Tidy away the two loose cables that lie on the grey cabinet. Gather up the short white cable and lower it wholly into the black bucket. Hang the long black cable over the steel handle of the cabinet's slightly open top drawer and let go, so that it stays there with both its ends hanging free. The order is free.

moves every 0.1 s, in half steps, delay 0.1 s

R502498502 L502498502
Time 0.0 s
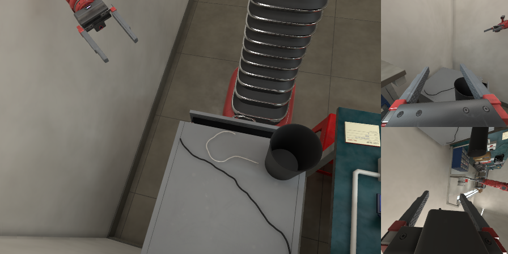C566 R444632361561521423579498562080e437607447 L606649296405508471471496596080e668634365

L502498502
R502496496498500504500
R501496488493498507500
R502496478489496513500
R503498468484494521500e497516472
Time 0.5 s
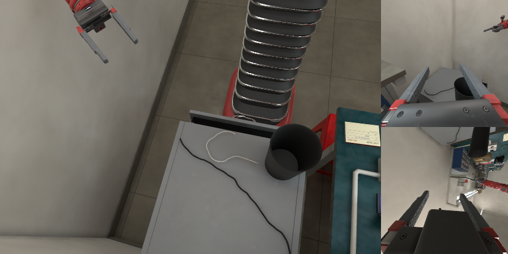C566 R444631360561521423578502562080e437608447 L606649297405508471471496595080e668634365

R502500460479494526500e498518462 Le500500498
R505504450475492532500e499524454
R508510442470492535500e501534448
R508518435468492539500e508542440
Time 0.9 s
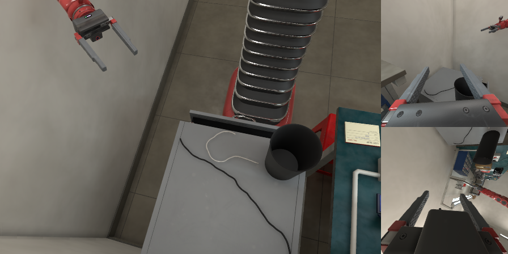C566 R444632352561521423573522564080e437611441 L606649296405508471471496595080e668634365

R511526427468492543500e513548433
R514538423467492547500e519552430
R522554420467492551500e527562426
R528568420466492555500
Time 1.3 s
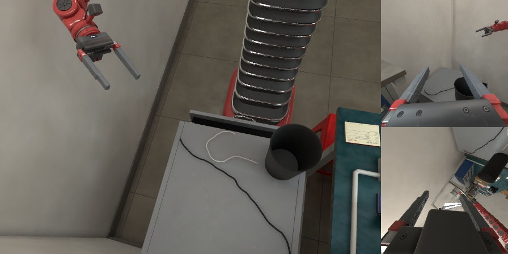C566 R446638338560521423559553560080e439619429 L606649296405508471471496595080e668634365

R536584423470492557500
R541602428472490562500
R551618433478488564500e567584430
R558632441479484568500e573588433
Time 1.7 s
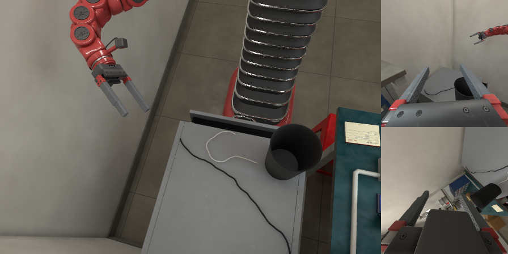C566 R452654325556527422532580550080e446632417 L606649296405508471471496595080e668634365

R567646454485482571500e582588442
R573652469487476575500e587584452
R578654486491472575500e592582463
R578652502494466578500e591578473 Le498502496
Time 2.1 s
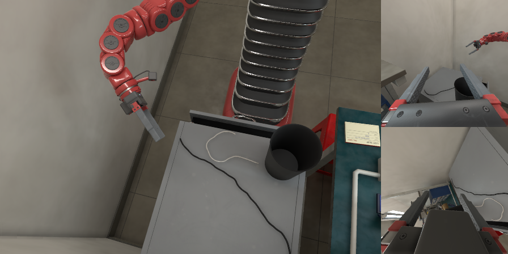C566 R464679316551542425487590542080e459647407 L606649296405508471471496596080e668634365

R577646514496462578500e590570483 Le498502496
R576638526498456578500e587564492 Le498502496
R567624535499452576500e578556502
R560610540501448574500e571546509
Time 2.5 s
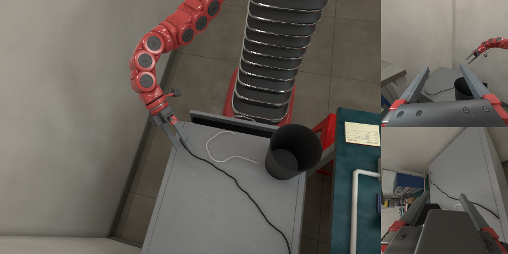C566 R478706319543563435439573530080e476660403 L607649296405508471471496595080e668634365

R552594543499446572500e563538512
R544578542500446566500e559530514
R538564542500448560500e551526517
R533550537501450554500e543518514
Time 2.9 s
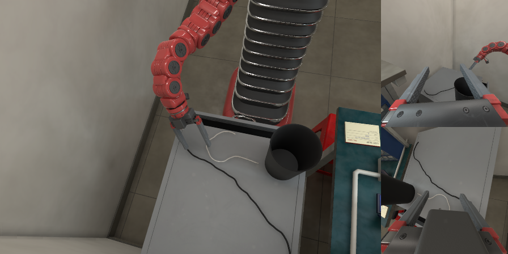C566 R487723326531579447408539503080e488668406 L606649296405508471471496596080e668634365

R527536531499454548500
R524530526500460542500
R516518520499466534500
R513512515499472526500
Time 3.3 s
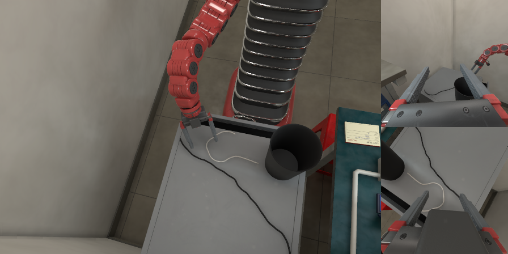C566 R491730331520586454403510476080e495671409 L607649296405508471471496595080e668634365

R509508515500480518500
hold
hold
hold
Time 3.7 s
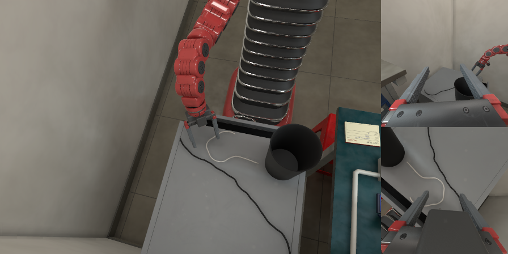C566 R493731333516588456406500466080e498672411 L606649296405508471471496596080e668634365

R500498500500500500500
hold
R500504500500500500460
R500516496500500500460
R503532490500500500460
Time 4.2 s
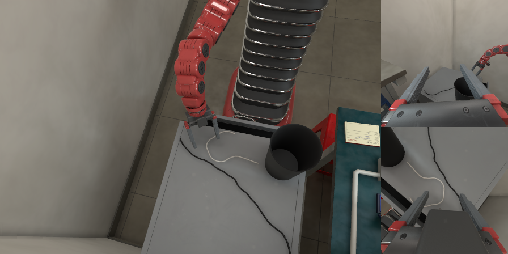C566 R493731333516588456406500465080e498672411 L606649296405508471471496595080e668634365

R506552484
R506562480498500500460
R507564487500500500473
R503554488
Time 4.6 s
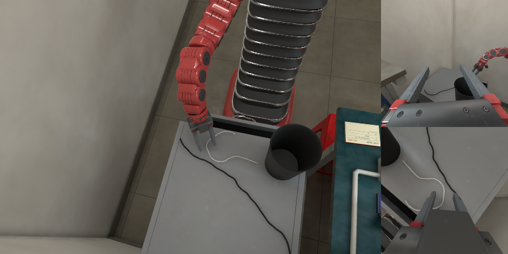C566 R494740330517588456406501465037e499674407 L606649296405508471471496595080e668634365

R501544494
R498534496
R500530502
R500524502
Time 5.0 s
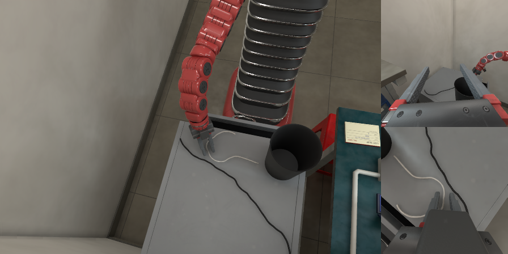C566 R495749328517588456406501465024e500675403 L606649296405508471471496595080e668634365

hold
hold
R500498502500500500476
hold
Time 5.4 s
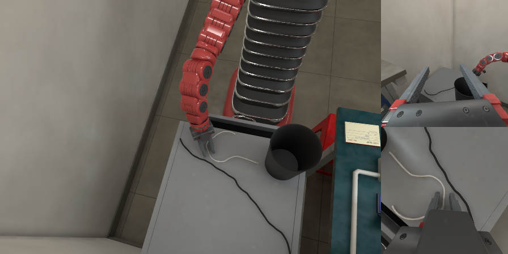C566 R495752328517588456406500465024e501676403 L607649296405508471471496595080e668634365

hold
hold
hold
hold
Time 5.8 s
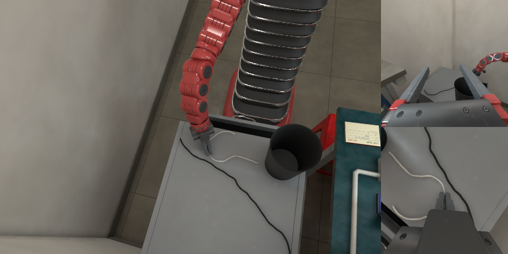C566 R495752328517588456406500465003e501676403 L606649296405508471471496595080e668634365

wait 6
R500480502
R500458502
R502428500498500500500
R502406500
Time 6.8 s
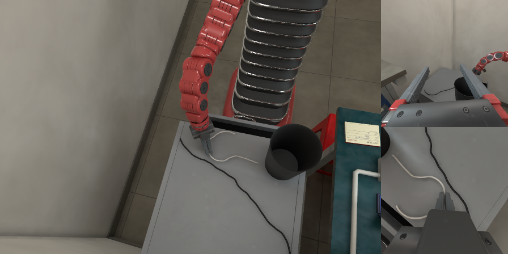C566 R495748328516588456406500465003e501675403 L606649296405508471471496596080e668634365

R506386499498500498500
R507374495498500496500
R513370493499500494500
R517372494499500492500
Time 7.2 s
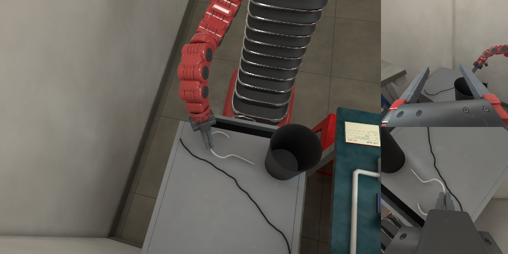C566 R496728328517588455406500466003e500671406 L607649296405508471471496596080e668634365

R521380492499498492500
R521392492499498492500
R517412492
R511438495499500494500
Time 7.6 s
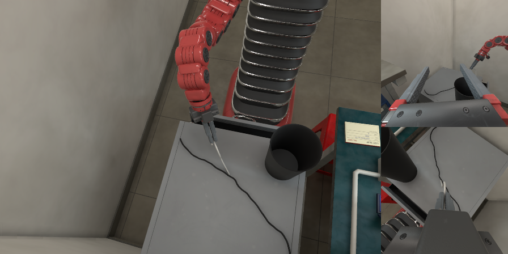C566 R500708326520586454406504465003e498664404 L606649296405508471471496596080e668634365

R506464497
hold
R500494502500500500500
hold
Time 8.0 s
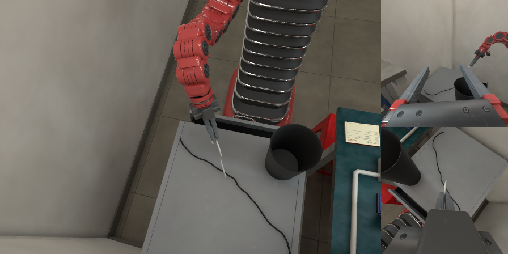C566 R501702325522586454406505465003e497661401 L606649296405508471471496596080e668634365

hold
hold
R500498502
hold
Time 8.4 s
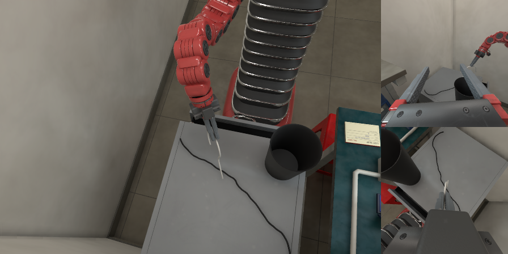C566 R501702325522586454406505465003e497661402 L606649296405508471471496595080e668634365

hold
hold
hold
hold
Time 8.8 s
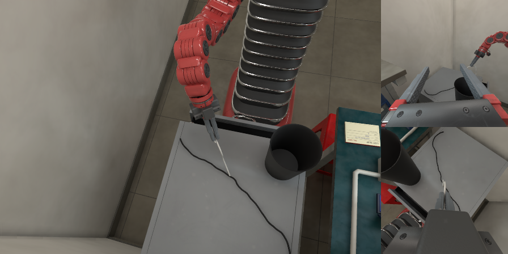C566 R501702325522586454406505465003e498661401 L606649296405508471471496595080e668634365

R510482505
R522466506e503486494
R539442508502502500500e497472490
R553424509e489456485
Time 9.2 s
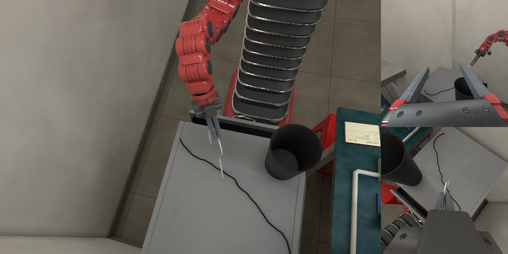C566 R504698326521586454406505466003e498660401 L606649296405508471471496595080e668634365

R564404508502502498500e484442480
R567394511e482432476
R567390513501502494500e480428474
R567384511499504492500e480422474
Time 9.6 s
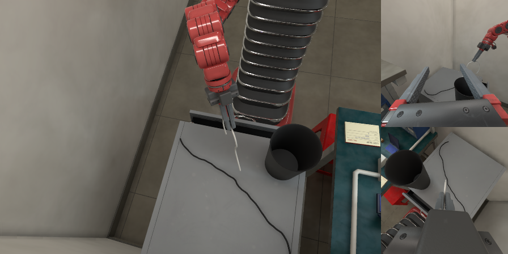C566 R515682327521586454406505467003e496651399 L606649296405508471471496596080e668634365

R571386511497504490500e481416472
R576390507499504490500e489414469
R590408503503502490500e508416457
R605424498509498491500e531416447
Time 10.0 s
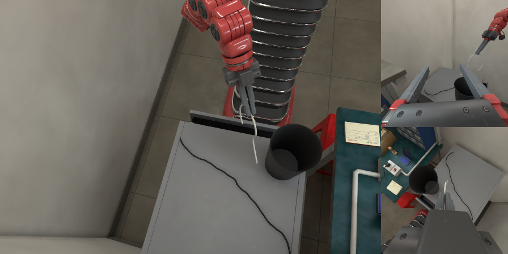C566 R527662329524585453405510470003e493637395 L606649296405508471471496596080e668634365

R613448495515496495500e554420441 Le498502496
R613462491518494500500e572422441
R607474492520494504500e587430448 Le500502498
R597480493518494504500e596440461
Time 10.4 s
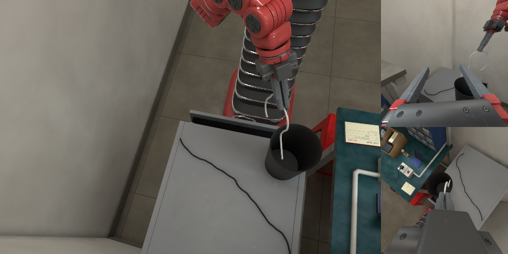C566 R547654327527589462406515469003e501623385 L606650296405508471471496595080e668634365

R569502495512496503500e575476477
R543526492e552512483
R520544482502498500500e534542483
R513548471
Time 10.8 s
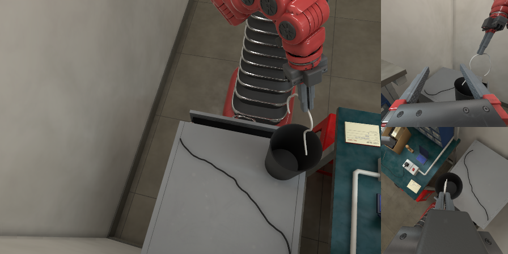C566 R559656325526592469407515468003e515617380 L607649296405508471471496596080e668634365

R511546465
R514544461
R514544463
R511546469
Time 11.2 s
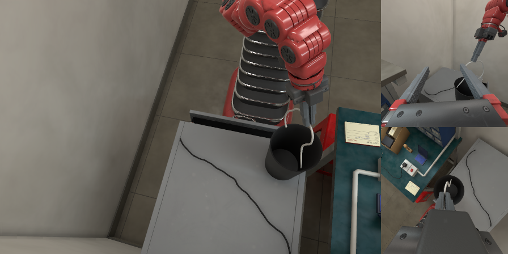C566 R562664318527592471407516467003e521623377 L607650296405508471471496595080e668634365

R504552478
R499554490
R498550500
R497542506
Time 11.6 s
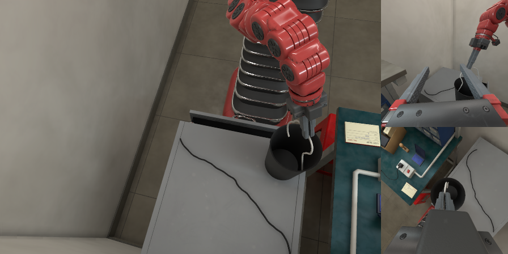C566 R563674314526592470407516467003e525629376 L607649296405508471471496595080e668634365

R497528506
hold
hold
hold
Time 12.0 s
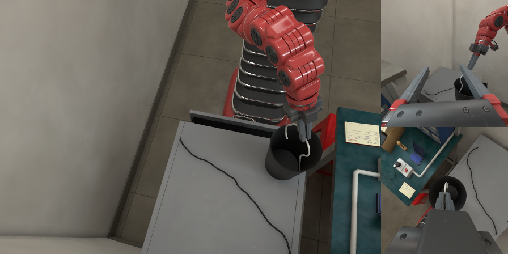C566 R563679315526592470407516467003e525633378 L607649296405508471471496595080e668634365

hold
hold
R497496506
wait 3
R500516504
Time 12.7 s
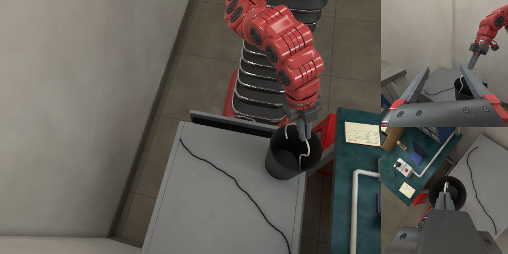C566 R563679315526592470407516467003e525633378 L607649296405508471471496595080e668634365

R500538504
R500568502
R498586502
R496600502
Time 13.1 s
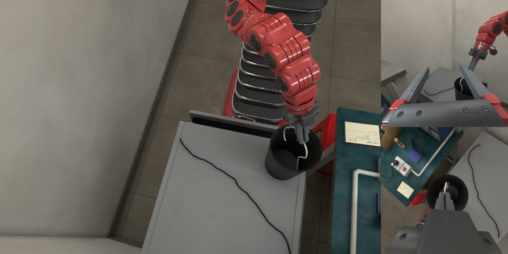C566 R563687315527592470407516467003e525637379 L607649296405508471471496595080e668634365

R495600506
R500582504
R500560504498500502527
R498532502
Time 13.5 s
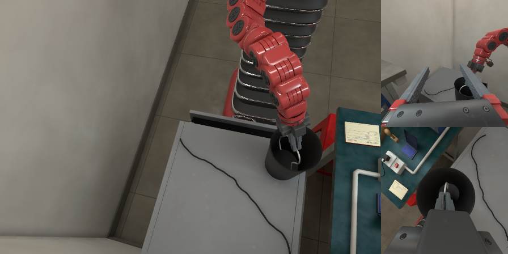C566 R563704315526592470407516467003e527647382 L607649296405508471471496595080e668634365

hold
hold
hold
hold
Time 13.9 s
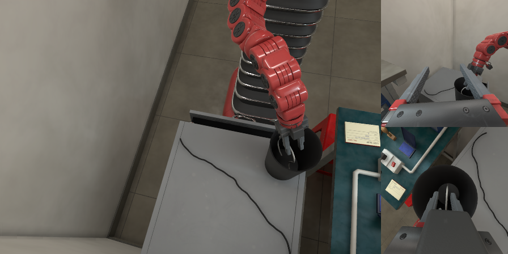C566 R563707315526592470407515467030e528649383 L607649296405508471471496595080e668634365

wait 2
R493480505
R485460505498498500500e484474498 Le498502496
R466434497496492502500
R445424485494486503500
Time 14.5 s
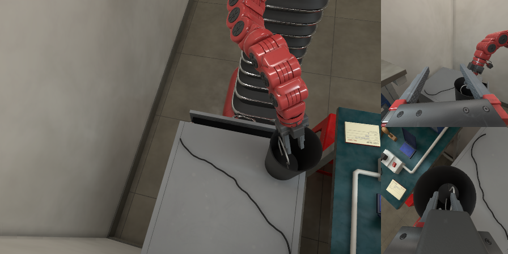C566 R562704315526592469407515466030e526648383 L607649296405508471471496596080e668634365

R419430464490478503500
R403448444485472505500
R392462433482468502500
R392466431480466504500
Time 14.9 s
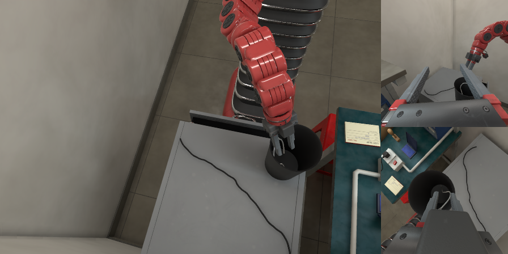C566 R550692309528590467411511455030e519640380 L607649296405508471471496595080e668634365

R395458440478470502500
R406454451480474502500
R427460463484482500500
R447472471488488501500
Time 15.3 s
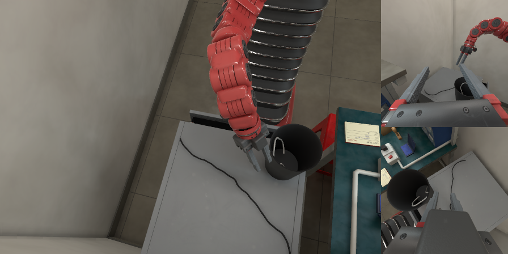C566 R532686298534586463422504438030e513634373 L607650296405508471471496595080e668634365

R471488485
hold
hold
hold
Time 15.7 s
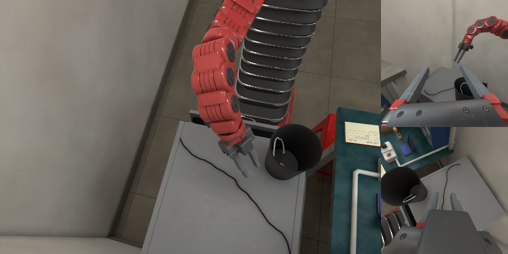C566 R525683294536584460425501434030e510630370 L607650296405508471471496595080e668634365

R498498502
R498502502e507502495 L498502504e498508496
R498512502e504512496 L498514504e498518496
R500526504e504526496 L498526504e498530496
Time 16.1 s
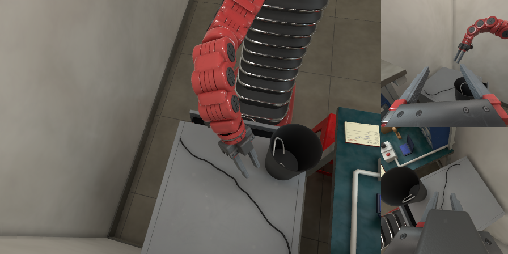C566 R525683294536584460425500434030e510631370 L607650296405508471471496596080e668635365

R500538504e502538496 L498538504e498542496
R500550504e502550496 L498550504e498552496
R500560502e502556496 L498560504e498560496
R498560502e502556496 L500558502e498560496
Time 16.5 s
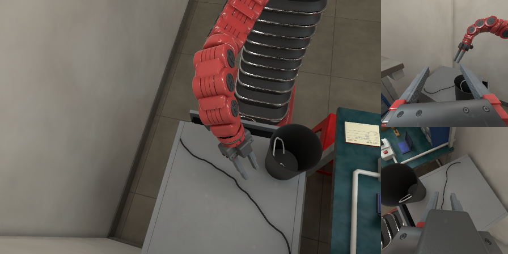C566 R525690294536585460425500434030e510637370 L606657296405508471471496596080e668641365

R498558502e502554496 L498556504e496560496
R498548504e502550498 L498548504e498552496
R498550504e502552498 L498550504e498554496
R498550504e502552496 L500550504e500554496
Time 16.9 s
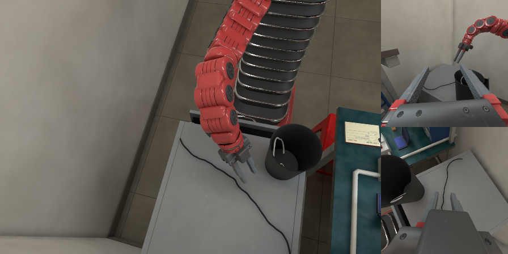C566 R525701293536584460425500434030e510647370 L606667296405508471471496596080e668652365

R500552504e502554496 L498550504e498556496
R500554504e502554496 L498552504e498556496
R500550504e502552496 L498548504e498554496
R500550502e502552496 L500550504e498554496
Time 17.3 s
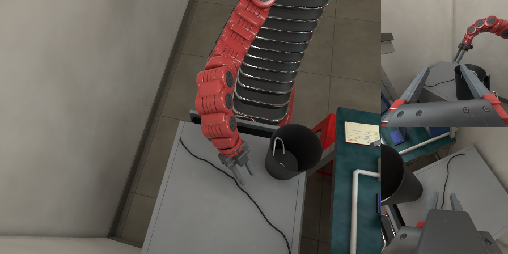C566 R525711294536585460425500434030e510657370 L606677296405508471471496596080e668661365

R498548502e502550496 L500548502e498552496
R498550502e502550496 L498550502e498554496
R498550504e502552496 L498550504e498554496
R500550504e502552496 L498550504e498554498
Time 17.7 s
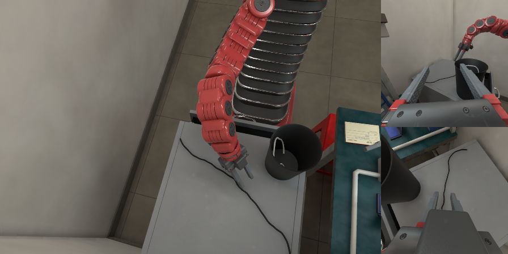C566 R525720294536584460425500434030e510666370 L607686296405508471471496595080e668671365

R500550504e502552496 L500550504e498554498
R500546502e502550496 L498546504e498552496
R500538502e500544496 L498538504e500546498
R498526502e500532496 L498526502e500532498
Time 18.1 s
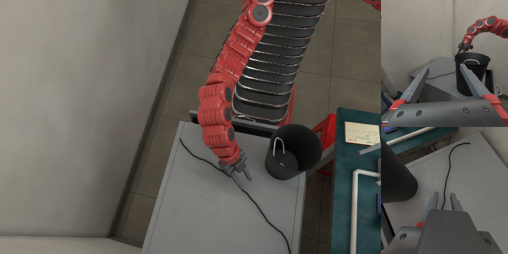C566 R525729294536585460425500434030e510676370 L607696296405508471471496596080e668680365

hold
hold
hold
hold
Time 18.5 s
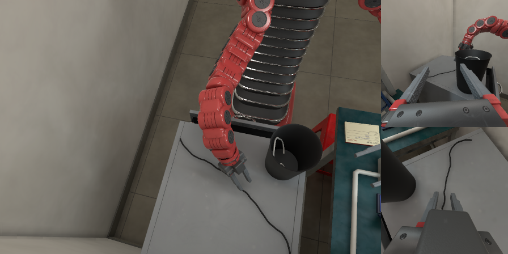C566 R525733294536584460425500434030e510680370 L606699296405508471471496595080e668684365

hold
R502512498500500500494
R507526493
R514544485
R516558481
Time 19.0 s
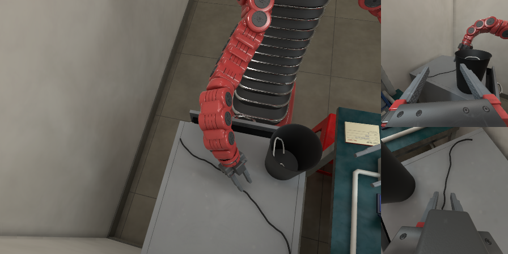C566 R526735293536584460425500434026e511681369 L606699296405508471471496595080e668684365

R516560483
R512550485498500502500
R507542493
R505534494
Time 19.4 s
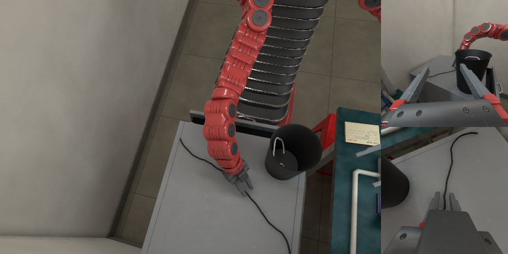C566 R528745290536585461425501434024e515683365 L606699296405508471471496595080e668684365

R500530500
R500526502
R500516502
hold
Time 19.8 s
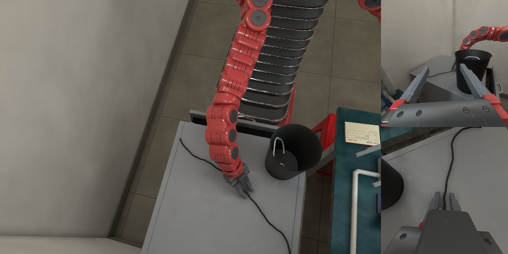C566 R529751289535585460425500433024e516685364 L606699296405508471471496595080e668684365

hold
R500500504500500500476
hold
hold
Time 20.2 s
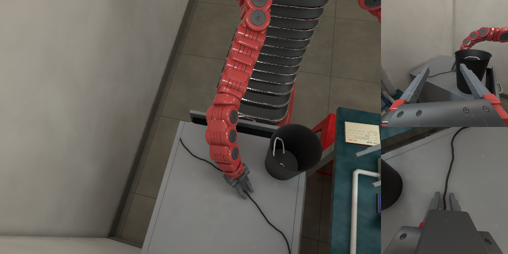C566 R529752288535584460425500434024e516685364 L606699296405508471471496595080e668684365

hold
R496500500
L498498502
hold
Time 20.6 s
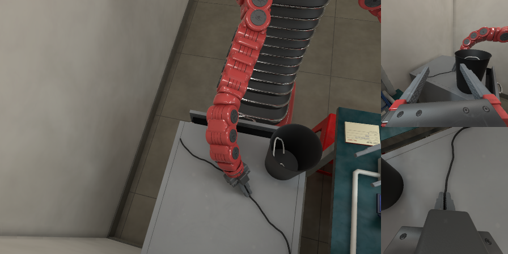C566 R529752289536585460425500433005e516685364 L607699296405508471471496595080e668684365

hold
R498484502
R498464504
R497432506
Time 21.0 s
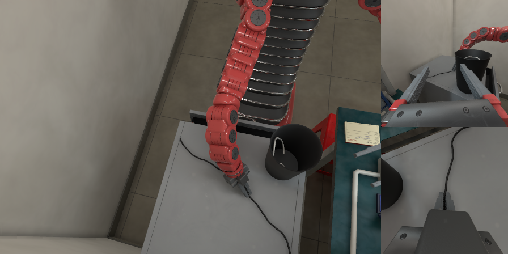C566 R529752289535585460425500434005e516685364 L607699296405508471471496595080e668684365

R497410510498500502500e497468510
R494390516e493456511
R494380520498498502500
R489376527496498504500
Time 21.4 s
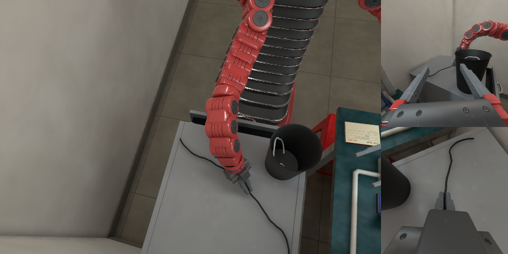C566 R529738290534585459425498434005e515681367 L607699296405508471471496596080e668684365

R487378533496498504500
R484378539493498505500
R482380542493498505500
R480390544493498505500
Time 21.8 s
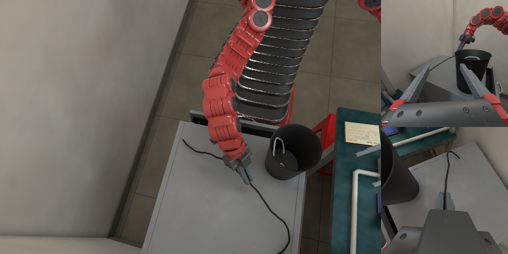C566 R527716295531584456426493434005e510673372 L606699296405508471471496596080e668684365

R482404544495498506500
R482424536495498506500
R487448529
R492468515498498502500
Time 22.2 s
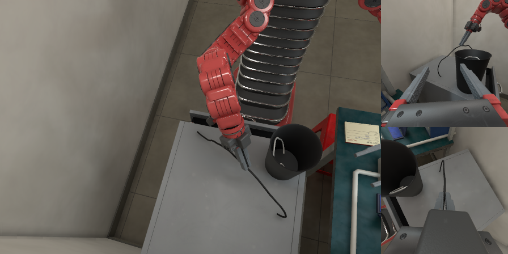C566 R524699302528584453426487433004e504666377 L607699296405508471471496596080e668684365

hold
hold
hold
hold
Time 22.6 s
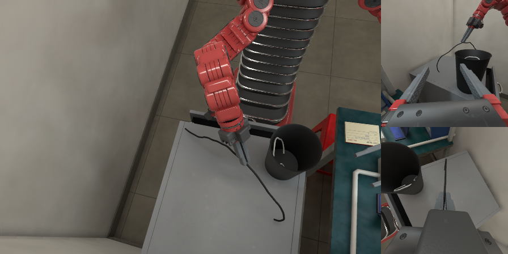C566 R523696303527584453427486433004e502664378 L606699296405508471471496596080e668684365

hold
hold
hold
hold
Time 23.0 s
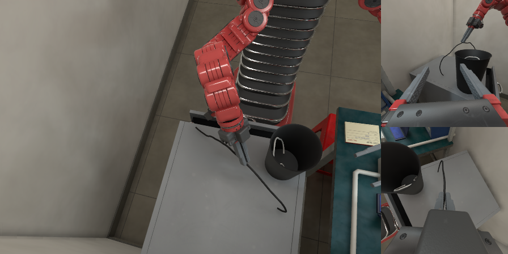C566 R523696303527584453427486433004e502664378 L606699296405508471471496595080e668684365

hold
hold
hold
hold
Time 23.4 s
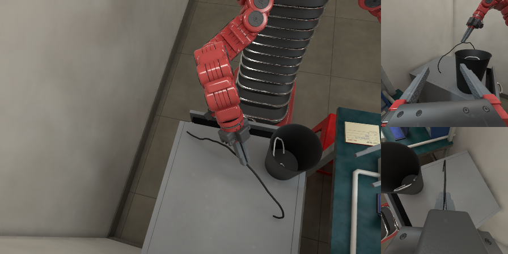C566 R523696303527584453427486433004e502664378 L606699296405508471471496596080e668684365

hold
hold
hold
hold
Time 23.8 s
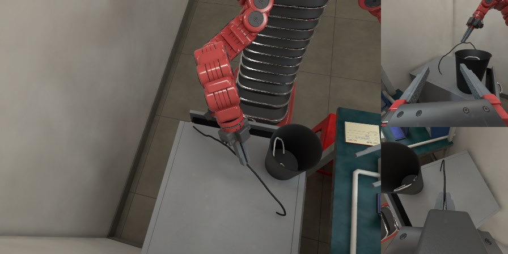C566 R523696303527584453427486433004e502664378 L606699296405508471471496595080e668684365

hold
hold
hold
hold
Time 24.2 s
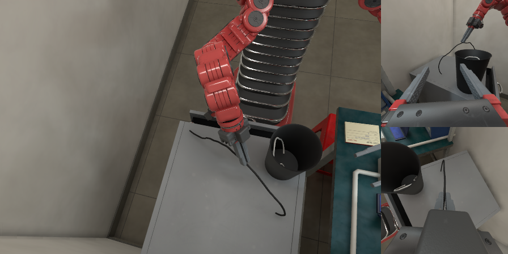C566 R523696303527584453427486433004e502664378 L606699296405508471471496595080e668684365

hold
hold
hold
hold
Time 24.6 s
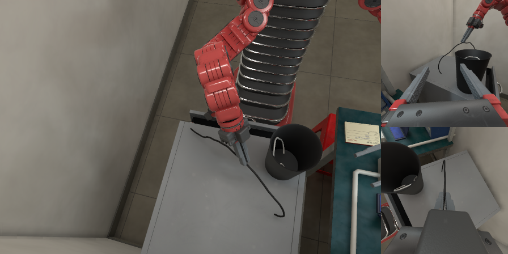C566 R523696303527584453427486433004e502664378 L606699296405508471471496596080e668684365

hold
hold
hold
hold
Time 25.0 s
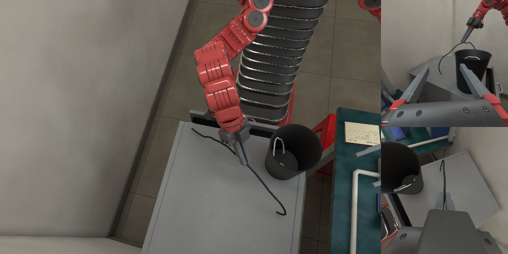C566 R523696303527584453427486433004e502664378 L606699296405508471471496595080e668684365

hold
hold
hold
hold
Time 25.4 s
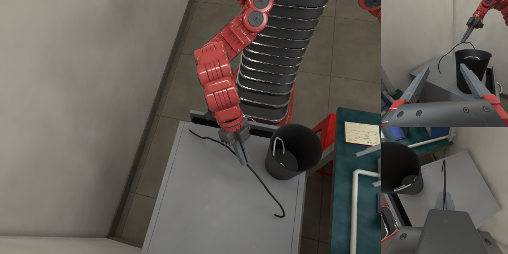C566 R523696303527584453427486433004e502664378 L606699296405508471471496595080e668684365

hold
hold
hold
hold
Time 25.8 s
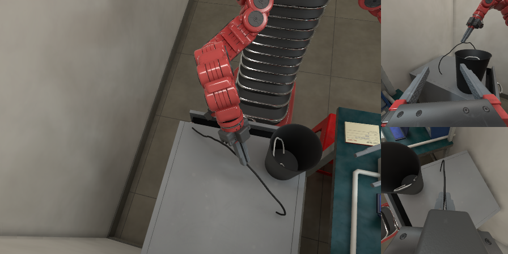C566 R523696303527584453427486433004e502664378 L606699296405508471471496596080e668684365

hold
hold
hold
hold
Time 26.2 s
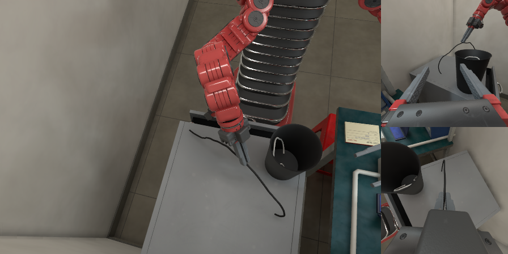C566 R523696303527584453427486433004e502664378 L606699296405508471471496595080e668684365

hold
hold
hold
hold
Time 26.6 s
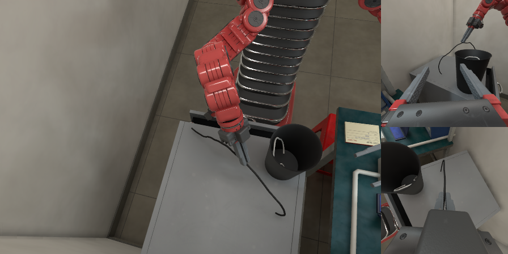C566 R523696303527584453427486433004e502664378 L606699296405508471471496595080e668684365

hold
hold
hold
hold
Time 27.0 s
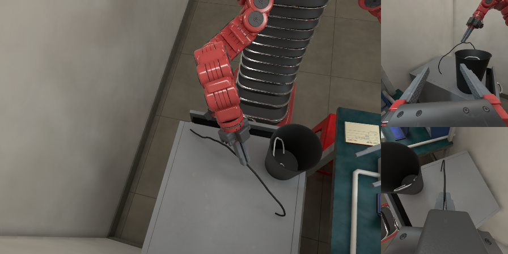C566 R523696303527584453427486433004e502664378 L606699296405508471471496595080e668684365

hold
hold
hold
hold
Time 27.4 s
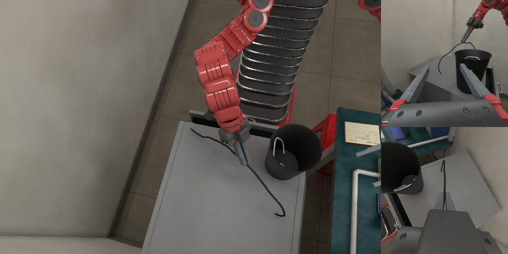C566 R523696303527584453427486433004e502664378 L606699296405508471471496595080e668684365

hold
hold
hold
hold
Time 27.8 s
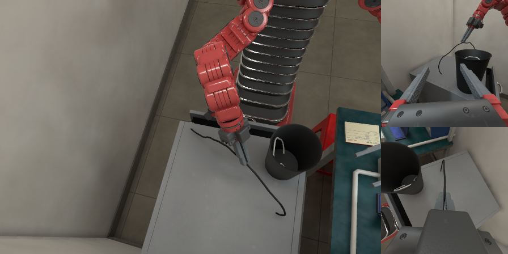C566 R523696303527584453427486433004e502664378 L606699296405508471471496595080e668684365

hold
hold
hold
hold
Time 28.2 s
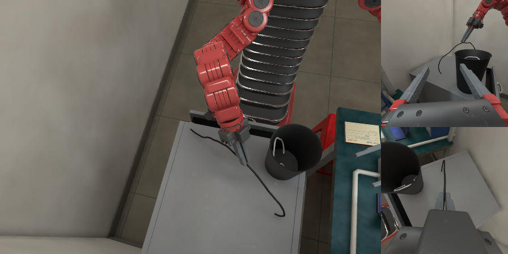C566 R523696303527584453427486433004e502664378 L606699296405508471471496596080e668684365

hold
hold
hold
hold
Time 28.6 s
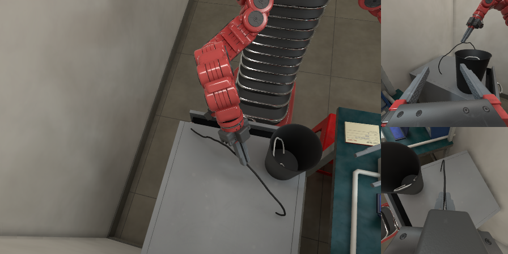C566 R523696303527584453427486433004e502664378 L606699296405508471471496596080e668684365

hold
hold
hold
R486498517e475514508
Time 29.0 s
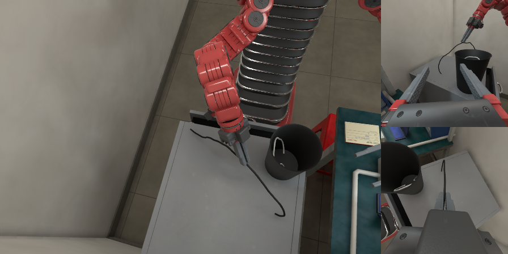C566 R523696303527584453427486433004e502664378 L606699296405508471471496596080e668684365

R470496535498500504500e454518520
R446496559495500506500
R432496578495498508500
R422496597497496508500
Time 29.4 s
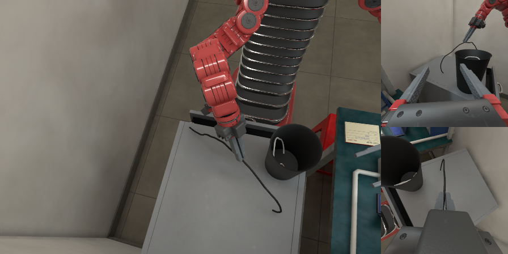C566 R519696308525584451427483434004e495666382 L606700296405508471471496596080e668684365

R425500611497492506500
R432498620497488506500
R441498627496484504500
R455500632496480500500
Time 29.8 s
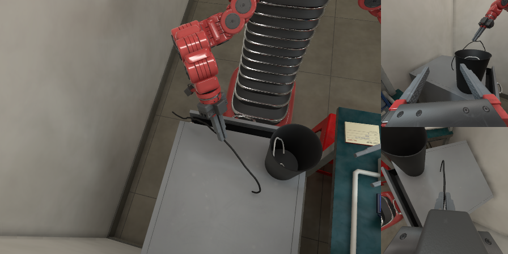C566 R506695325523583449430477432004e479667399 L606699296405508471471496596080e668684365

R471500636496474498500e430504624 Le498502498
R489502638497468494500e444506621 Le496502498
R506502639499464492500e456508616 Le498500498
R527510635499460490500e468514605
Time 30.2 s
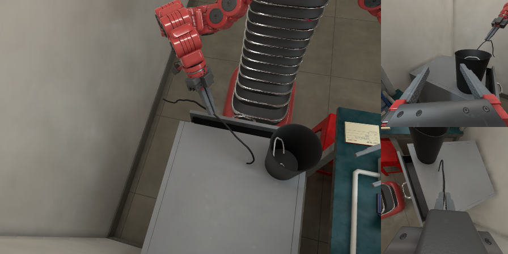C566 R499696348529582450440475424004e466667421 L606699296405508471471496596080e668685365

R546518627501458486500e483526589 Le500500496
R564534611504456484500e496542562
R579550592504456484500e512558537
R584574566505460488500e527570515
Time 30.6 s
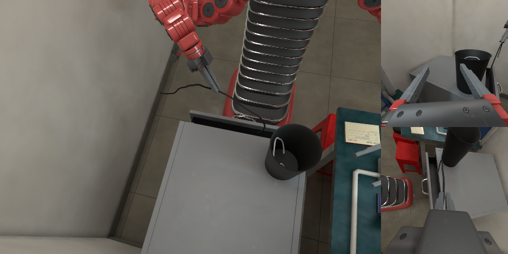C566 R506699370545579459458478412004e462671439 L606699296405508471471496596080e668684365

R580592540505468494500e540572498
R573608515504480498500e549570495
R564614500504490504500e553564495
R555610491501496508500e555568491
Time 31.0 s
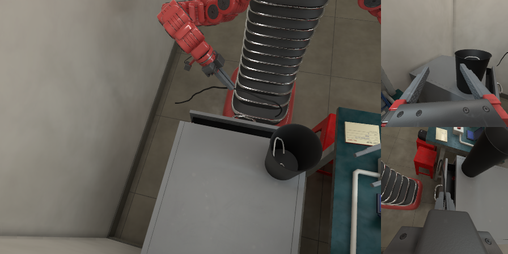C566 R520715379557577472476483404004e468683440 L606699296405508471471496595080e668685365

R547604489501500510500e555566493
R541598488499504510500e553558495
R538594486499506510500e553556497
R537592488499506510500e553554497
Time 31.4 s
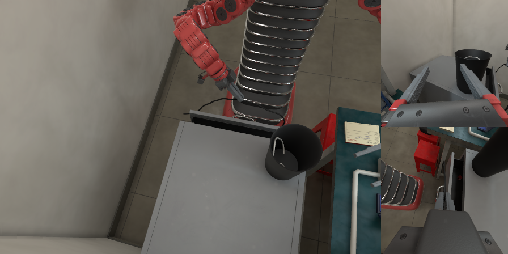C566 R529735377553580474478483404004e477695439 L606699296405508471471496595080e668684365

R535586487499506510500e547546497
R529572491499506510500e538536498
R521554492499506508500e528526497
R510530497
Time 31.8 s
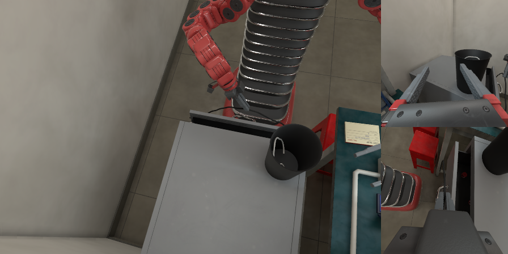C566 R536750374548583472476482405004e486704439 L606699296405508471471496595080e668685365

hold
hold
hold
hold
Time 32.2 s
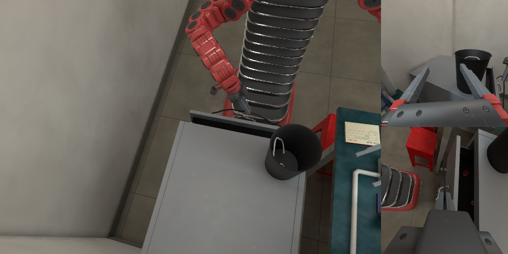C566 R538755374546584471475481405004e488705439 L606699296405508471471496595080e668685365

hold
hold
R500498500
hold
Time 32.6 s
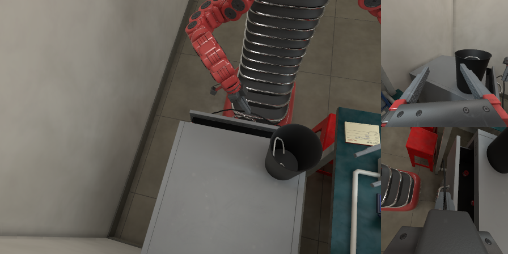C566 R538755374546584471475481405004e488705439 L606699296405508471471496595080e668685365

hold
hold
R500498502
hold
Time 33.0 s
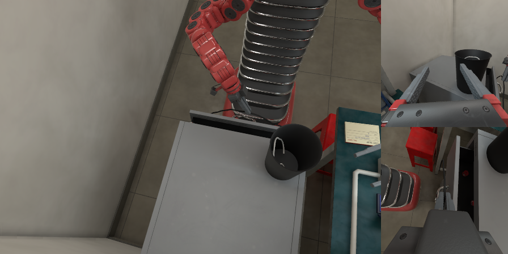C566 R538755374546584471475481405004e488705439 L606699296405508471471496595080e668685365

hold
hold
hold
hold
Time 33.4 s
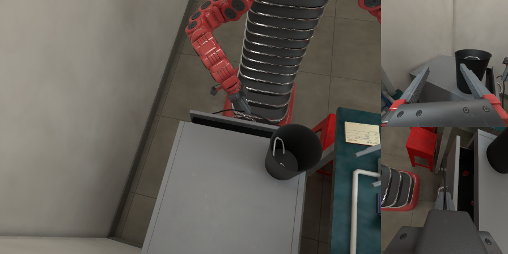C566 R538755374546584471475481405004e488705439 L606699296405508471471496595080e668685365

hold
hold
hold
hold
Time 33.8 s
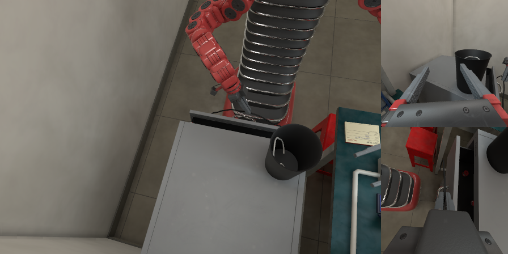C566 R538755374546584471475481405004e488705439 L606699296405508471471496595080e668685365

hold
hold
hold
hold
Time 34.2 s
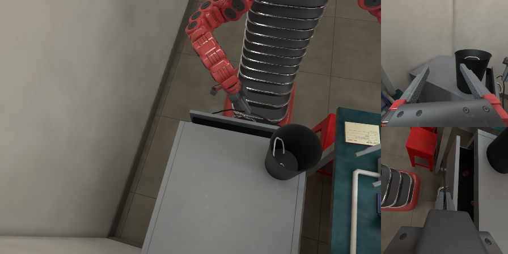C566 R538755374546584471475481405004e488705439 L606699296405508471471496595080e668685365

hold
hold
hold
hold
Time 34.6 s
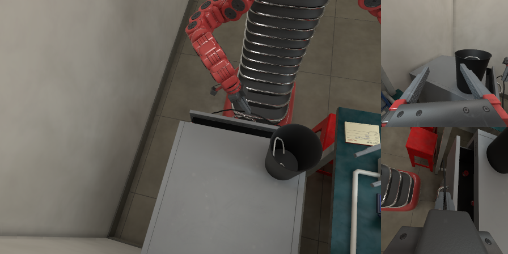C566 R538755374546584471475481405004e488705439 L606699296405508471471496595080e668685365

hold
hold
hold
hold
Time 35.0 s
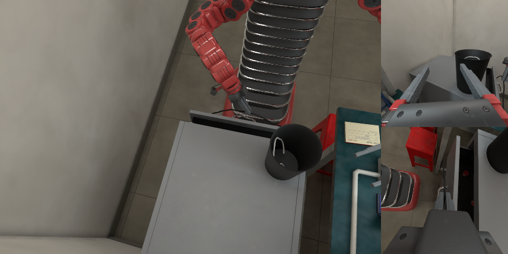C566 R538755374546584471475481405004e488705439 L606699296405508471471496595080e668685365

R498512500
R498528496
R499542494
R497548492
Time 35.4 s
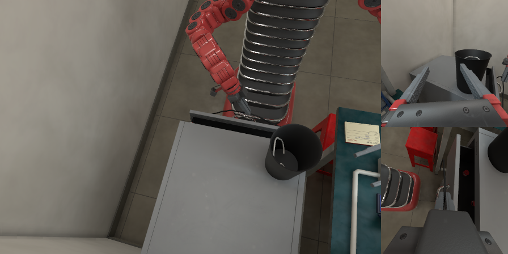C566 R538757373546584472475482405004e488706439 L606699296405508471471496595080e668685365

R496546496
R496540498
R498530498
R498526500
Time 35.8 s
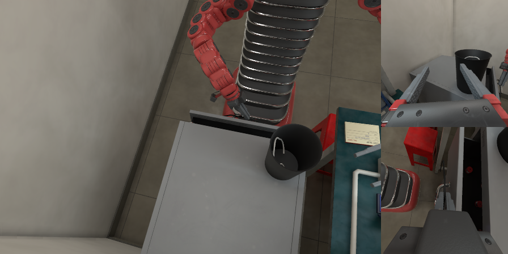C566 R537765372546584472475482405004e490710438 L606699296405508471471496595080e668685365

R498516502
hold
hold
hold
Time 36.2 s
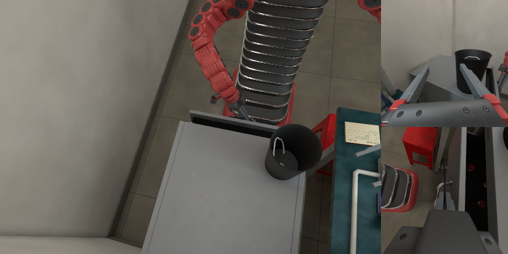C566 R537769371546584471475481405004e491712439 L606699296405508471471496595080e668685365

hold
hold
hold
hold
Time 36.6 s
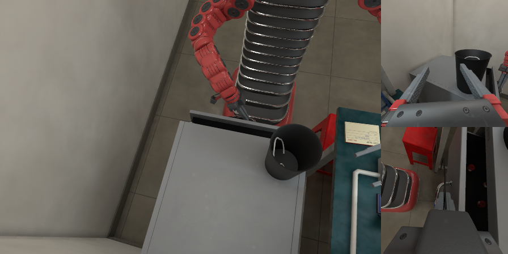C566 R537769372546584471475481405004e491712439 L606699296405508471471496595080e668685365

hold
hold
hold
hold
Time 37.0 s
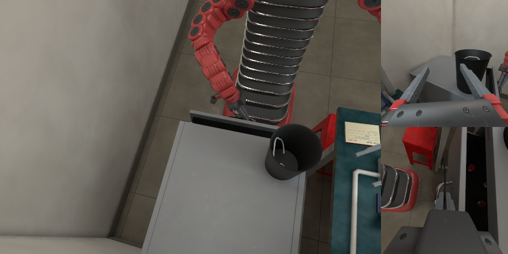C566 R537769372546584471475481405004e491712439 L606699296405508471471496595080e668685365

hold
hold
hold
R500498504500500500511
hold
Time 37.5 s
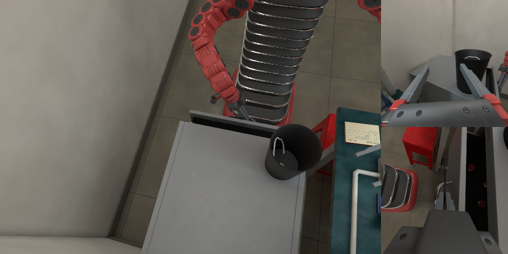C566 R537769372546584471475481405004e491712439 L606699296405508471471496595080e668685365

hold
R500496504
R495482506
R491464507
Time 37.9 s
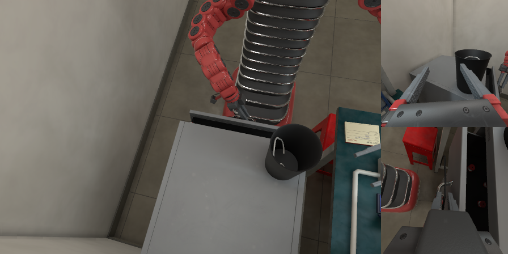C566 R537769372546584471475481405015e491712439 L606699296405508471471496595080e668685365

R479436512502500500500e480468500
R470414517504500498540e470460497
R458398520508500497540e461456490
R449394527510500497540e451446491
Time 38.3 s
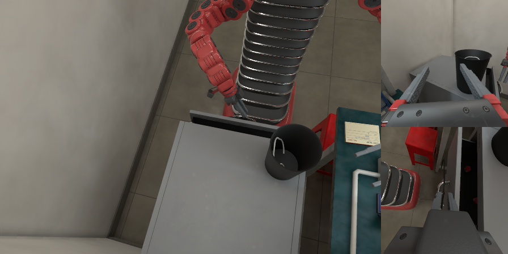C566 R533757374546585473475483405015e488707440 L606699296405508471471496596080e668685365

R445398529512498497540e443438490
R449408529510498497500e447442491
R460428522511498495500e455450492
R470448517e469464493
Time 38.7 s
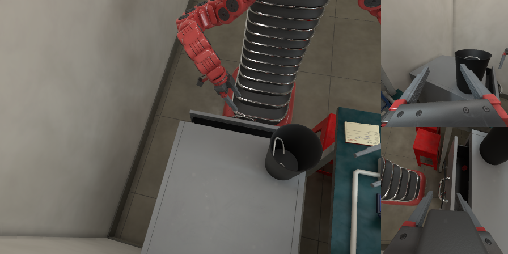C566 R524740379547586478474489404060e479697439 L606699296405508471471496595080e668685365

R483470508
hold
hold
hold
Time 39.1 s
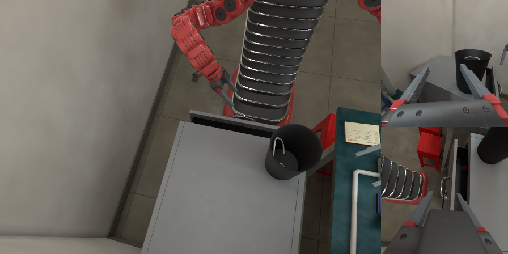C566 R521735380548585480475492404060e475692438 L606699296405508471471496595080e668684365

R500498502
hold
hold
hold
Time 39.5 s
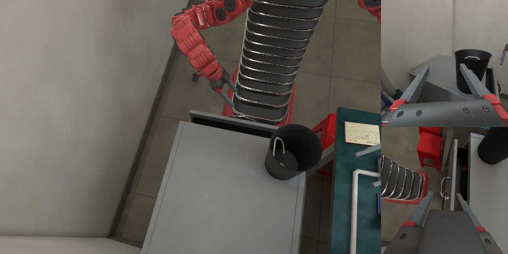C566 R521735380548585480475492404060e475692438 L606699296405508471471496595080e668684365

hold
hold
hold
hold
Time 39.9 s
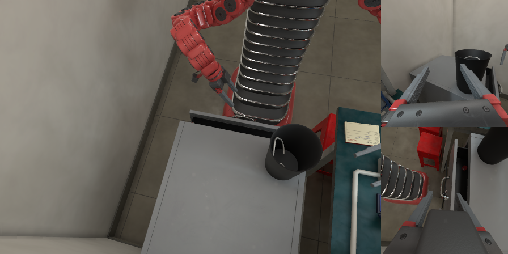C566 R521735380548585480475492404060e475692438 L606699296405508471471496595080e668684365

done
